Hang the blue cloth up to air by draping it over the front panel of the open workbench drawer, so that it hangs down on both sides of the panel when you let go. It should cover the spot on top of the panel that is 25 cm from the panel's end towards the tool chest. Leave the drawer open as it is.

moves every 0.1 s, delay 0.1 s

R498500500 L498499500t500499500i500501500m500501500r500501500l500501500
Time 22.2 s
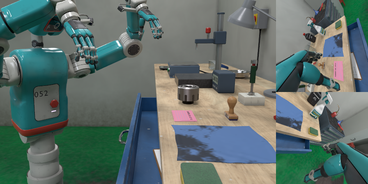C512 R470512402500600500566500425064t510492581i514569582m503570583r492570580l481569568e409499410 L510500470500600500434500575063t510508581i514431582m503430583r492430580l481431568e493508513

R498499500 L500503497500499500500t500488501i500512501m500512500r500512500l500509504
R497498500 L502508492500497500500t500488503i500507502m500505501r500508500l500505503e500501501
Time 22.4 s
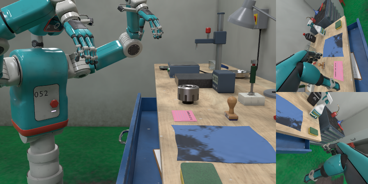C512 R470512402500600500566500425064t510492581i514569582m503570583r492570580l481569568e409499410 L510500470500600500434500575063t510507582i514432582m503431583r492431580l482433568e493508513

R496497499 L505515486499495500500t500495500i500503500m500504500r500504500l500501501
R494495497 L508522480498494500500t500499499i500501499m500504499r500503500l501503501
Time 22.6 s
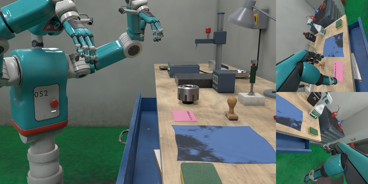C512 R470512402500600500566500425064t510492581i514569582m503570583r492570580l481569568e409499410 L511502468500600500432500573050t510498583i514438584m503437583r492438580l481437570e493508513

R493494496 L511529474498492500500t500502499i500500499m500504500
R493493496 L513534469498490501500t500499499i500502499m500504500l500503501
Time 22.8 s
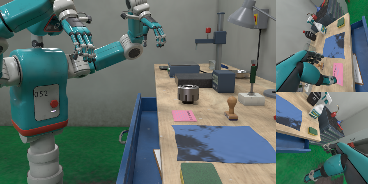C512 R469511401500600500566500425064t510492581i514569582m503570583r492570580l481569568e408499410 L513508463500600499428501570048t510498583i514439583m503440583r492439580l482438571e493510513

R492492495 L514536467498489501500t500490500i500505500m500503500l500501501
R491491495 L514536467498489500500t501474497i500513500m500507499r500501500
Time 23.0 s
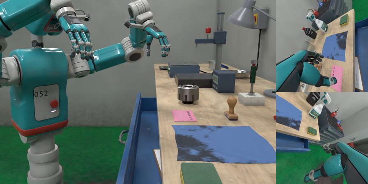C512 R468509400500600500566500425064t510492581i514569582m503570583r492570580l481569568e408498410 L516516456499600497423501564047t510498582i514440583m503441583r492441580l482440571e495512511

R491490494 L514536467498489500500t500492500i500505500m500503500
R491490494 L514537467498489501500t500508500i500497500m500498500
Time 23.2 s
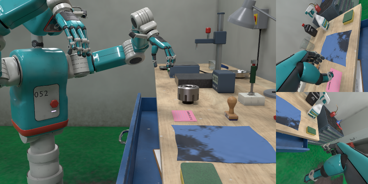C512 R466507399500600500566500425064t510492581i514569582m503570583r492570580l481569568e407498410 L520524449499600496418501557027t510483582i514447583m503445582r492441580l482440572e496515507

R491491494 L515537466498489501500i500494500
R491491495 L515536467498489500500
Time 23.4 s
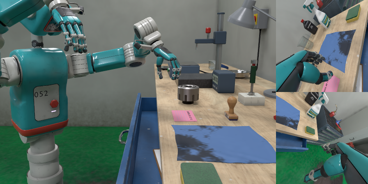C512 R465505397500600500566500425064t510492581i514569582m503570583r492570580l481569568e406497410 L523532441498600495413501550036t510490582i514444583m503444583r492442580l482441572e496517502

R491491495 L514536467498490500500
R492491495 L514536467498490500500
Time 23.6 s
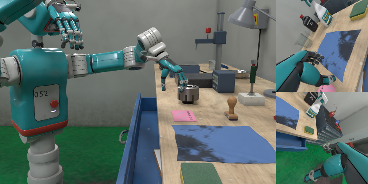C512 R463504396500600500566500425064t510492581i514569582m503570583r492570580l481569568e405496410 L527540434498600493410501543043t510495582i514443583m503442583r492442580l482441572e497520496

R493492496 L513533470498490500500
R493494497 L511528474498491500500
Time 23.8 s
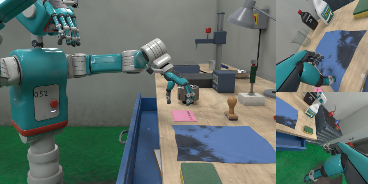C512 R462502395500600500566500425064t510492581i514569582m503570583r492570580l481569568e405496411 L530548427498600492407501536044t510496582i514443583m503442583r492442580l482441572e495523488

R494495498 L508522480498493500500
R496497499 L504515487499495500500
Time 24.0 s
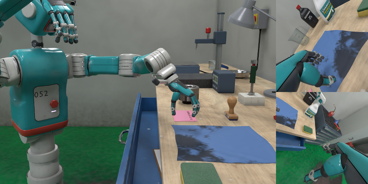C512 R461501394500600500566500425064t510492581i514569582m503570583r492570580l481569568e404495411 L533553421498600491405501530044t510496582i514443583m503442583r492442580l482441572e493525481

R497498500 L501508494
L499503499
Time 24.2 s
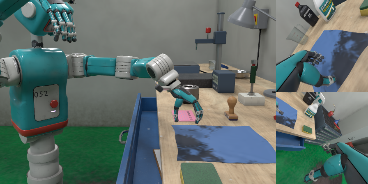C512 R460500394500600500566500425064t510492581i514569582m503570583r492570580l481569568e404495411 L534556418498600490404501527044t510496582i514443583m503442583r492442580l482441572e491526476

hold
hold
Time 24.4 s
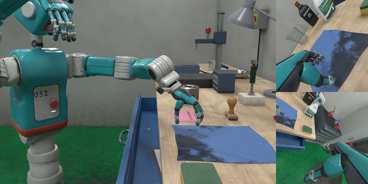C512 R460500394500600500566500425064t510492581i514569582m503570583r492570580l481569568e404495411 L534557418499599490404501527044t510496582i514443583m503442583r492442580l482441572e490527474

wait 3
R497501502
hold
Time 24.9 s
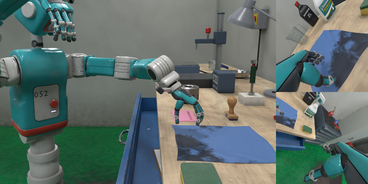C512 R460500394500600500566500425064t510492581i514569582m503570583r492570580l481569568e404495411 L534557418499599490404501527044t510496582i514443583m503442583r492442580l482441572e490527474

hold
hold
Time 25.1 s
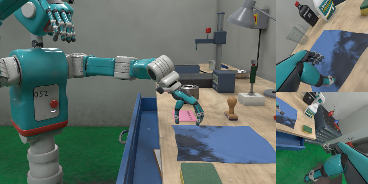C512 R460500394500600500566500425064t510492581i514569582m503570583r492570580l481569568e404495411 L534557418499599490404501527044t510496582i514443583m503442583r492442580l482441572e490527474

L498504502
L498510502
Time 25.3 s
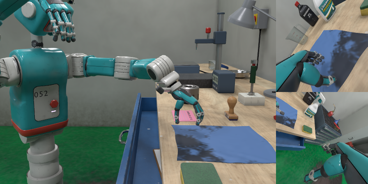C512 R460500394500600500566500425064t510492581i514569582m503570583r492570580l481569568e404495411 L534557418499599490404501527044t510496582i514443583m503442583r492442580l482441572e490527474

L498513502
L498514503
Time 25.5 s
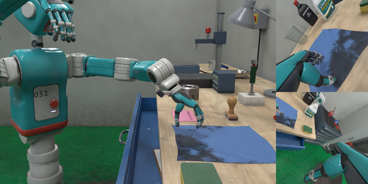C512 R460500394500600500566500425064t510492581i514569582m503570583r492570580l481569568e404495411 L534560418499599490404501527044t510496582i514443583m503442583r492442580l482441572e490528474

L498514503
L498514502
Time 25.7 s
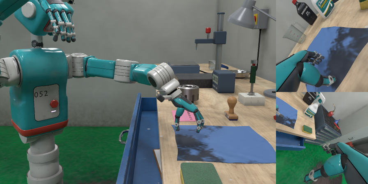C512 R460500394500600500566500425064t510492581i514569582m503570583r492570580l481569568e404495411 L534563418499599490404501527044t510496582i514443583m503442583r492442580l482441572e490529474

L497512502
L497510503
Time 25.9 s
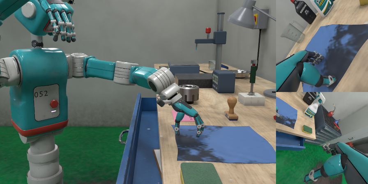C512 R460500394500600500566500425064t510492581i514569582m503570583r492570580l481569568e404495411 L535566418499599490404501527044t510496582i514443583m503442583r492442580l482441572e490531474

L498506503
L498504503500499500500
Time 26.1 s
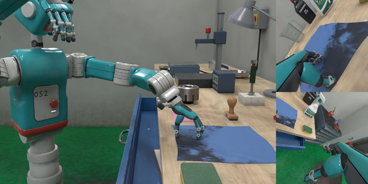C512 R460500394500600500566500425064t510492581i514569582m503570583r492570580l481569568e404495411 L534567418499599490404502528044t511496582i514443583m503442582r492442580l482441572e490532474

L498504502
hold
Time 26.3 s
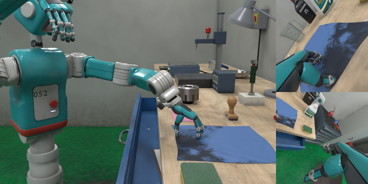C512 R460500394500600500566500425064t510492581i514569582m503570583r492570580l481569568e404495411 L534567418499599490404501527043t511496582i514443583m503442582r492442580l482441572e489532474

Lt499495500i500504500m499505501r500505500l500503500
L499502502l500505500
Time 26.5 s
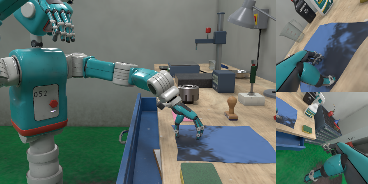C512 R460500394500600500566500425064t510492581i514569582m503570583r492570580l481569568e404495411 L534567418498599490404501527043t511496582i514443583m503442582r492442580l482441572e489532474

L500501502i500504500r500505500l500504500
Lt500495500i500505500m500505500r500505500l499501499
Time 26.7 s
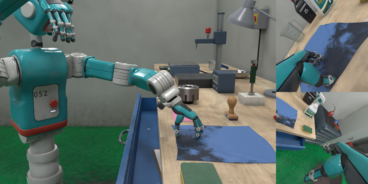C512 R460500394500600500566500425064t510492581i514569582m503570583r492570580l481569568e404495411 L535567418499599490404501527039t510494582i514446583m503443583r492446580l483446573e489532474

L498501502t500495500i500505500m500505500r500505500l499498499
Li500505500m500505500r500505500l499498498
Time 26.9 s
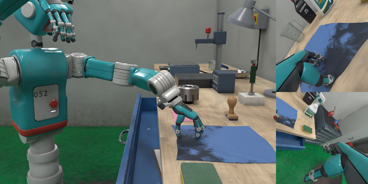C512 R460500394500600500566500425064t510492581i514569582m503570583r492570580l481569568e404495411 L535567418499599490404502527036t510493582i514449583m503445583r492449580l482448574e489532473

Lt500495500i500505500m500505500r500505500l499493498
Lt500495500i500506500m500505500r500505500
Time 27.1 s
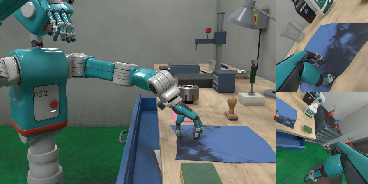C512 R460500394500600500566500425064t510492581i514569582m503570583r492570580l481569568e404495411 L535567418499599490404502527032t510491582i514452583m503448583r492452580l482447573e489532473

Li500506500m500505500r500505500
Lt500495500i500506500m500505500r500505500
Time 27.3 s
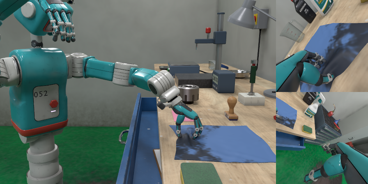C512 R460500394500600500566500425064t510492581i514569582m503570583r492570580l481569568e404495411 L535567418499599490404501527027t510490582i514455583m503451582r492455580l481442572e489532473

Lt500495500i500506500m500505500r500506500
Lt500495500i500506500m500504500r500506500
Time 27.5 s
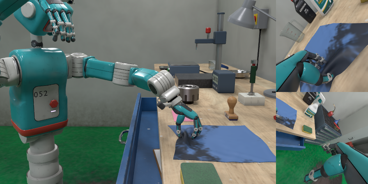C512 R460500394500600500566500425064t510492581i514569582m503570583r492570580l481569568e404495411 L535567418499599490404501527023t510489582i514459583m503454582r492458581l481441572e489532473

Lt500494500i500506500m500504501r500506500
Li500506499m500504500r500506500
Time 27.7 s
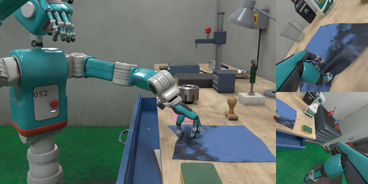C512 R460500394500600500566500425064t510492581i514569582m503570583r492570580l481569568e404495411 L535567418499599490404501527019t510488582i514462583m503456582r492462581l481441572e489532473

Lt500494500i500507499m500505500r500506500
L498501502t500493499i500506498m500505500r500506500
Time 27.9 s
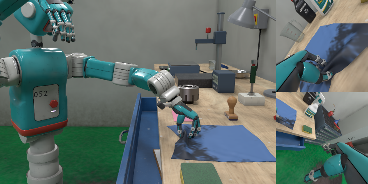C512 R460500394500600500566500425064t510492581i514569582m503570583r492570580l481569568e404495411 L535567418499599490404501527013t510486583i514466583m503459583r492466581l481441572e489532473

Lm500505500r500505499
Lt500493499m500505500
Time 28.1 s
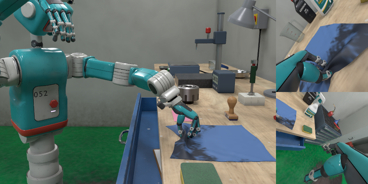C512 R460500394500600500566500425064t510492581i514569582m503570583r492570580l481569568e404495411 L535567418499599490404501527007t510483582i514470582m503462583r492469581l481441572e489532473

Lm500504500
L498500502m500504500r500501500
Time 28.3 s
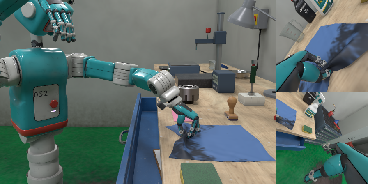C512 R460500394500600500566500425064t510492581i514569582m503570583r492570580l481569568e404495411 L535567418499599490404501527003t510481582i514470582m503465582r492471580l481441572e489532473

Lt500495500m500504500
Li500497501m500504500
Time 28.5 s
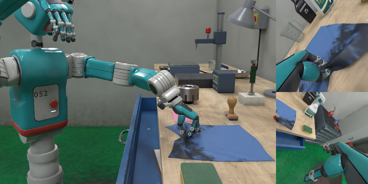C512 R460500394500600500566500425064t510492581i514569582m503570583r492570580l481569568e404495411 L535567418499599490404501527001t510480582i514470582m503468582r492472580l481441572e489532473

Lt500494500m500504500
Lt500493499
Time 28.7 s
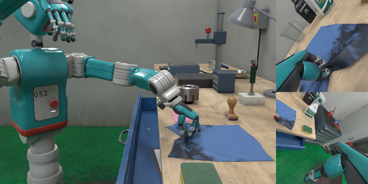C512 R460500394500600500566500425064t510492581i514569582m503570583r492570580l481569568e404495411 L535567418499599490404501527001t510479583i514468582m503469583r492472580l481441572e489532473

Lt499492500
L496499502t499492499m500501500
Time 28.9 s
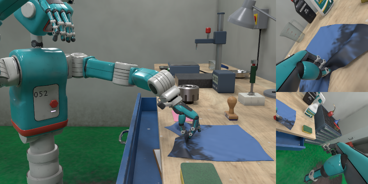C512 R460500394500600500566500425064t510492581i514569582m503570583r492570580l481569568e404495411 L535567418499599490404501527000t511478583i514466583m503470583r492472580l481441572e489532473

L493494503t500491497i499504499m500503499l501502500
L490488503t501485494i499508497m501506497
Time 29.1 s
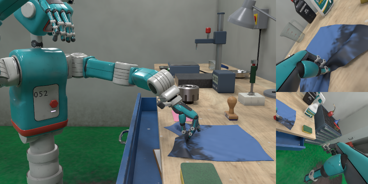C512 R460500394500600500566500425064t510492581i514569582m503570583r492570580l481569568e404495411 L534567418499599490404501527000t511476584i514466583m502469584r492472580l481441572e489531474

R498499502 L485484502501500500500t502480490i499512495m501508496
L479484502502499501500t502479490i499512495l500502500
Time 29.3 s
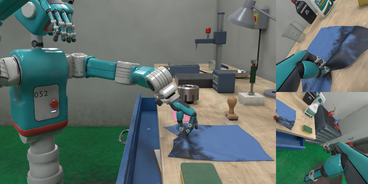C512 R460500394500600500566500425064t510492581i514569582m503570583r492570580l481569568e404495411 L533564419499599490404501527000t511476583i514466583m504469584r492472580l482443572e490531476

L472485502504498502500e501491501
L467486501505497503500l500502500e499491498
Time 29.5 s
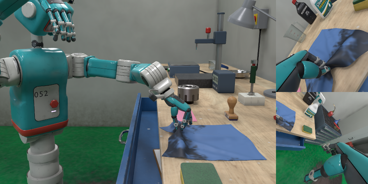C512 R460500394500600500566500425064t510492581i514569582m503570583r492570580l481569568e404495411 L528561419498600492403500526000t511475583i512467583m503470584r492472580l482444572e491530477

L465488500506496504500l500502500e496493494
L468490500506497504500e495494492
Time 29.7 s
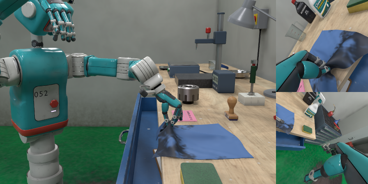C512 R460500394500600500566500425064t510492581i514569582m503570583r492570580l481569568e404495411 L521558419496600496403497523000t511475583i512467583m503470584r492472580l482445572e492527478

L475492501504498503500l500502500
L482494501503498502500
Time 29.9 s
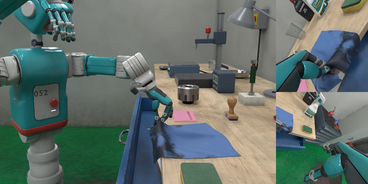C512 R460500394500600500566500425064t510492581i514569582m503570583r492570580l481569568e403494411 L515556419493600500402493521000t511475583i512467583m503471584r492472580l482446572e491526476

Ll500502500
Ll500502500
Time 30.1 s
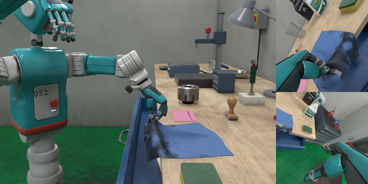C512 R460500394500600500566500425064t510492581i514569582m503570583r492570580l481569568e403494411 L512555419492600502402492520000t511475583i512467583m503471584r492472580l482447572e491525476

L498499502
Ll500502500
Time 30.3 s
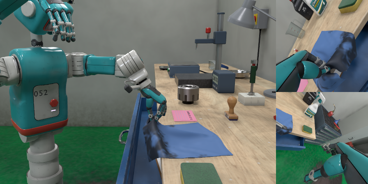C512 R460500394500600500566500425064t510492581i514569582m503570583r492570580l481569568e403494411 L512555419492600502402492519000t511475583i512467583m503471584r492472580l482449572e490525475

hold
Ll500502500
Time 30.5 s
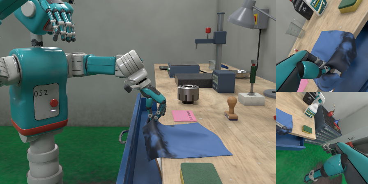C512 R460500394500600500566500425064t510492581i514569582m503570583r492570580l481569568e403494411 L511555419492600502402492519000t511475583i512467583m503471584r492472580l482450572e490525476

hold
L498500502
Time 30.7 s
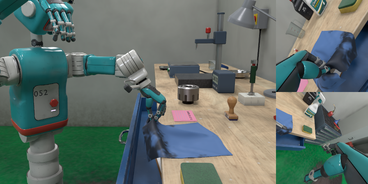C512 R460500394500600500566500425064t510492581i514569582m503570583r492570580l481569568e403494411 L512555419492600502402492519000t511475583i512467583m503471584r492472580l482451572e490525476

Ll500501500
L498499502
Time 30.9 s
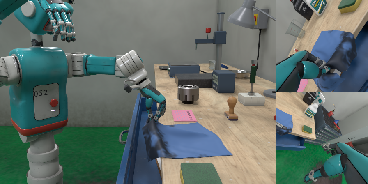C512 R460500394500600500566500425064t510492581i514569582m503570583r492570580l481569568e403494411 L511555419492600502402492520000t511475583i512467583m503471584r492472580l482451572e491525476

Ll500501500
Ll500501500
Ll500501500
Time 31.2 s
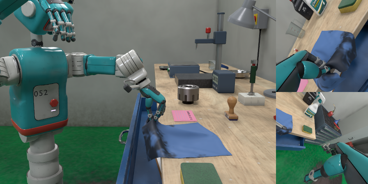C512 R460500394500600500566500425064t510492581i514569582m503570583r492570580l481569568e403494411 L511555419492600502402492519000t511475583i512467583m503471584r492472580l482452572e491525476

Ll500501500
hold
hold
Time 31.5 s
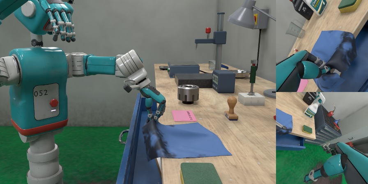C512 R460500394500600500566500425064t510492581i514569582m503570583r492570580l481569568e403494411 L511555419492600502402492519000t511475583i512467583m503471584r492472580l482453572e491525476

Ll500501500
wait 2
L491498501500499502500l500501500
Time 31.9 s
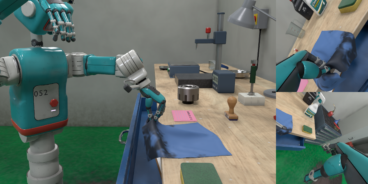C512 R460500394500600500566500425064t510492581i514569582m503570583r492570580l481569568e403494411 L511555419492600502402492519000t511475583i512467583m503471584r492472580l482454572e491525476

L481497500501498504500
L472497500501498505500
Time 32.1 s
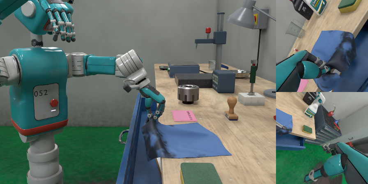C512 R460500394500600500566500425064t510492581i514569582m503570583r492570580l481569568e403494411 L510555419491600502402491519000t511475583i512467583m503471584r492472580l482454572e491525476

L467497499501497505500l500501500
L464500500501498504500
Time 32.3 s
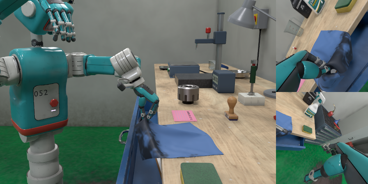C512 R460500394500600500566500425064t510492581i514569582m503570583r492570580l481569568e403494411 L505554419487599503402487517000t511475583i512467583m503471584r492472580l482454572e490525475

L465504502500499503500
L466507503e497503494
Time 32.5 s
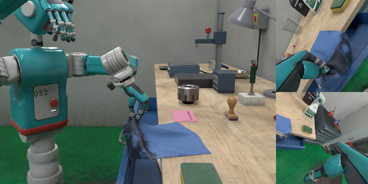C512 R460500394500600500566500425064t510492581i514569582m503570583r492570580l481569568e403494411 L497554419484599503403484515000t511475583i512467583m503471584r492472580l482455572e489526473

L468511502e497497495
L473515502e497496495
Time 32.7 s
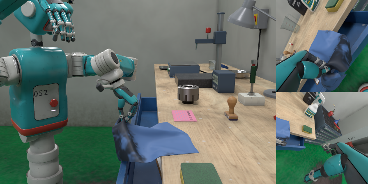C512 R460500394500600500566500425064t510492581i514569582m503570583r492570580l481569568e403495411 L490556419483598503403483515000t511475583i512467583m503471584r492472580l482455572e489526473

L477519503e497501495
L480522503500500499500
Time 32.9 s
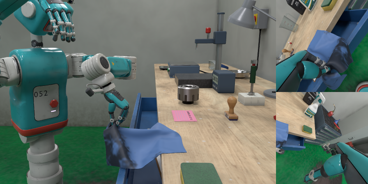C512 R460500394500600500566500425064t510492581i514569582m503570583r492570580l481569568e404495411 L484559419483598503403483515000t511475583i512467583m503471584r492472580l482455572e488525472

L482524502500500498500
L485527502499500496500
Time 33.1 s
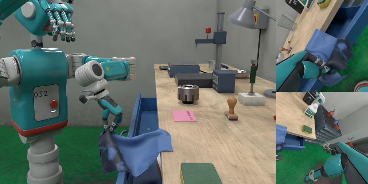C512 R460500394500600500566500425064t510492581i514569582m503570583r492570580l481569568e404495411 L480564420483599503403483515000t511475583i512467583m503471584r492472580l482455572e488527471

L488529502499500495500
L492530502499500494500
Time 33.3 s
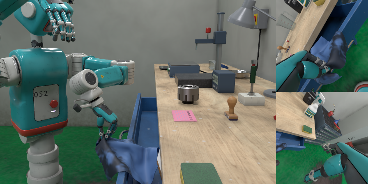C512 R460500394500600500566500425064t510492581i514569582m503570583r492570580l481569568e404495411 L477570420486599502402486515000t511475583i512467583m503471584r492472580l482455572e487530470

L495531501499500494500
L499531501499500494500
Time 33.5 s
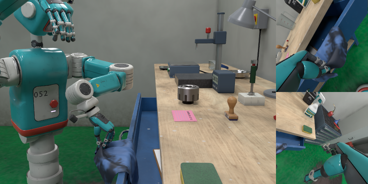C512 R460500394500600500566500425064t510492581i514569582m503570583r492570580l481569568e404495411 L475576420490600502402490515000t511475583i512467583m503471584r492472580l482455572e485534469

L502530501499500494500
L503525501499500495500e494510496
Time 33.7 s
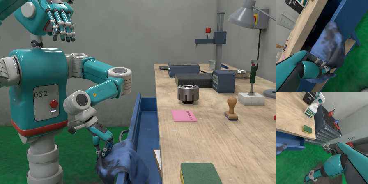C512 R460500394500600500566500425064t510492581i514569582m503570583r492570580l481569568e404495411 L475583420495600501401495515000t511475583i512467583m503471584r492472580l482455572e484537468

L502518501499500497500
L501509501
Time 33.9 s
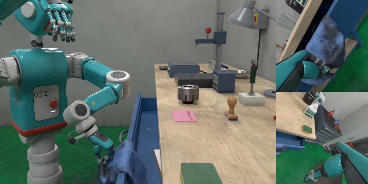C512 R460500394500600500566500425064t510492581i514569582m503570583r492570580l481569568e404495411 L476589420499600500401499515000t511475583i512467583m503471584r492472580l482455572e483540467

L500503502500500499500
hold
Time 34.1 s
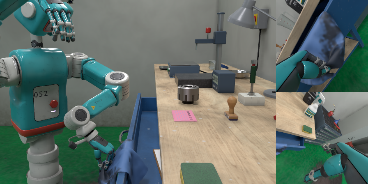C512 R460500394500600500566500425064t510492581i514569582m503570583r492570580l481569568e404495411 L476592420500600500401500516000t511475583i512467583m503471584r492472580l482455572e482541467

L499499501
hold
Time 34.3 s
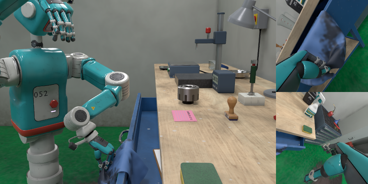C512 R460500394500600500566500425064t510492581i514569582m503570583r492570580l481569568e404495411 L476592420500600500401500515000t511475583i512467583m503471584r492472580l482455572e482541467

hold
hold
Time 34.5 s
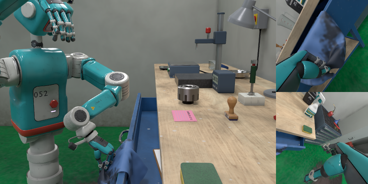C512 R460500394500600500566500425064t510492581i514569582m503570583r492570580l481569568e404495411 L476592420500600500401500515000t511475583i512467583m503471584r492472580l482455572e482541467

hold
hold
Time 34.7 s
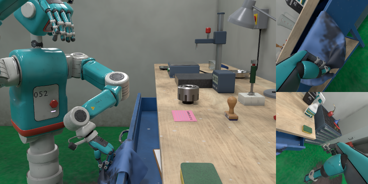C512 R460500394500600500566500425064t510492581i514569582m503570583r492570580l481569568e404495411 L476592420500600500401500515000t511475583i512467583m503471584r492472580l482455572e482541467

hold
hold
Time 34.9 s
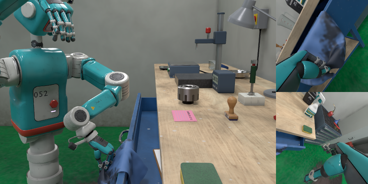C512 R460500394500600500566500425064t510492581i514569582m503570583r492570580l481569568e404495411 L476592420500600500401500515000t511475583i512467583m503471584r492472580l482455572e482541467

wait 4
L500500501
L500501501t500485494i501507497m500501498r499495501l500499500
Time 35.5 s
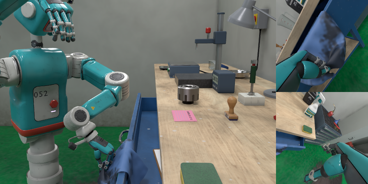C512 R460500394500600500566500425064t510492581i514569582m503570583r492570580l481569568e404495411 L476592420500600500401500515000t511475583i512467583m503471584r492472580l482455572e482541467

Lt499501499i502493501m499488501r498485502l500495501
Lt498514500i501482501m499479500r500478501l500491500
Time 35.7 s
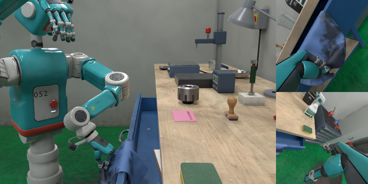C512 R460500394500600500566500425064t510492581i514569582m503570583r492570580l481569568e404495411 L476592420500600500401500515000t512475583i513467583m503470583r491471580l482455572e482541467

Lt498517499i500480500m500480500r501480499l500494500
Li500484499m500489499r501486499l500496500
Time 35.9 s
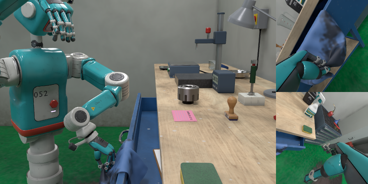C512 R460500394500600500566500425064t510492581i514569582m503570583r492570580l481569568e404495411 L476592420500600500401500516007t511478582i514461584m502460584r490459582l481450573e482541467

Li500493498m500493499l501497500
L499498501t500502500
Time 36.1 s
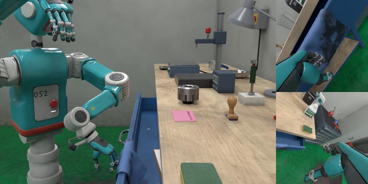C512 R460500394500600500566500425064t510492581i514569582m503570583r492570580l481569568e404495411 L476592420500600500401500515030t510490582i514449583m503450583r491448581l481447572e482541467

L496492501500498500500
L494485501500497500500
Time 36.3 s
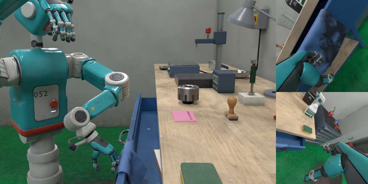C512 R460500394500600500566500425064t510492581i514569582m503570583r492570580l481569568e404495411 L476592420500600500401500515035t510492582i514447583m502447583r491446581l482445572e482541467

L491478501500496501500
L490473501500495502500
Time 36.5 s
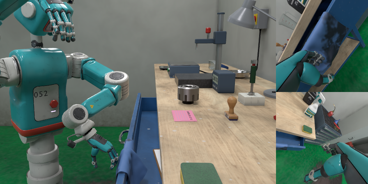C512 R460500394500600500566500425064t510492581i514569582m503570583r492570580l481569568e404495411 L475589420500600500401500513036t510492582i514446582m502446583r491446581l482445572e482540466

L491468502500495504500e502483498
L494465503501497508500e505475500
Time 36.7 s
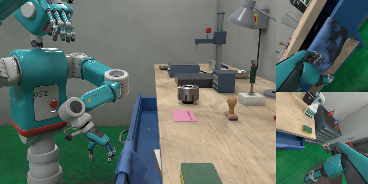C512 R460500394500600500566500425064t510492581i514569582m503570583r492570580l481569568e404495411 L473583420499600500400499509036t510492582i514446582m502446583r491446581l482445572e482538466

L496462505501499512500e508469505
L498461506501500515500e509467509
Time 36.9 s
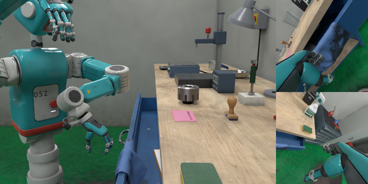C512 R460500394500600500566500425064t510492581i514569582m503570583r492570580l481569568e404495411 L471576420494600501400494507036t510492582i514446582m502446583r491446581l482445572e483533465

L499462506501500515500e508471511
L499466506501500514500e507480510
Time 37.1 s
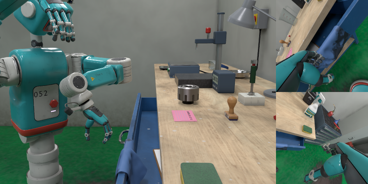C512 R460500394500600500566500425064t510492581i514569582m503570583r492570580l481569568e404495411 L471568421483599501402483507036t510492582i514446582m502446583r491446581l482445572e485525467

L499473505501500511500
L499482503500500508500
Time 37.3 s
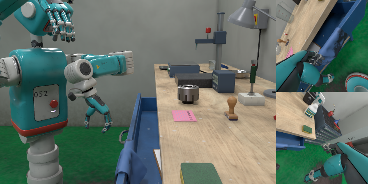C512 R460500394500600500566500425064t510492581i514569582m503570583r492570580l481569568e404495411 L470560422473596502404473507036t510492582i514446582m502446583r491446581l482445572e486521470

L499491502
L499497502
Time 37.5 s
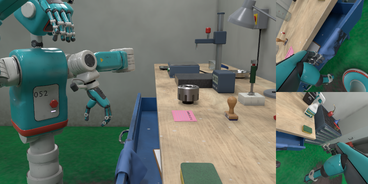C512 R460500394500600500566500425064t510492581i514569582m503570583r492570580l481569568e404495411 L470556423467594502406467507036t510492582i514446582m502446583r491446581l482445572e487519471

hold
hold
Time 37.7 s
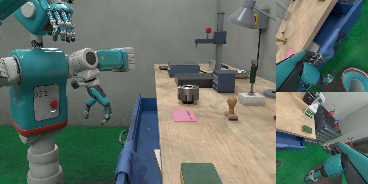C512 R460500394500600500566500425064t510492581i514569582m503570583r492570580l481569568e404495411 L470555423466594502406466507036t510492582i514446582m502446583r491446581l482445572e487519471

hold
hold
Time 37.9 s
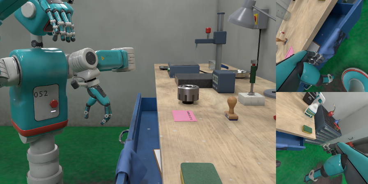C512 R460500394500600500566500425064t510492581i514569582m503570583r492570580l481569568e404495411 L470555423466594502406466507036t510492582i514446582m502446583r491446581l482445572e487519471

hold
hold
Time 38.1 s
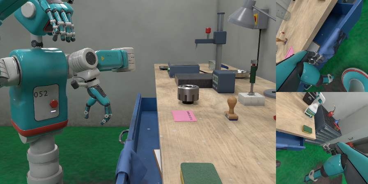C512 R460500394500600500566500425064t510492581i514569582m503570583r492570580l481569568e404495411 L470555423466594502406466507036t510492582i514446582m502446583r491446581l482445572e487519471

L499499501
hold
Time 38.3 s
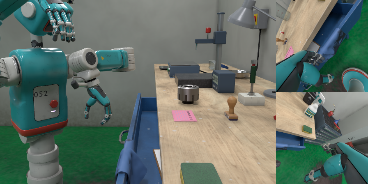C512 R460500394500600500566500425064t510492581i514569582m503570583r492570580l481569568e404495411 L470555423466594502406466507036t510492582i514446582m502446583r491446581l482445572e487519471

done
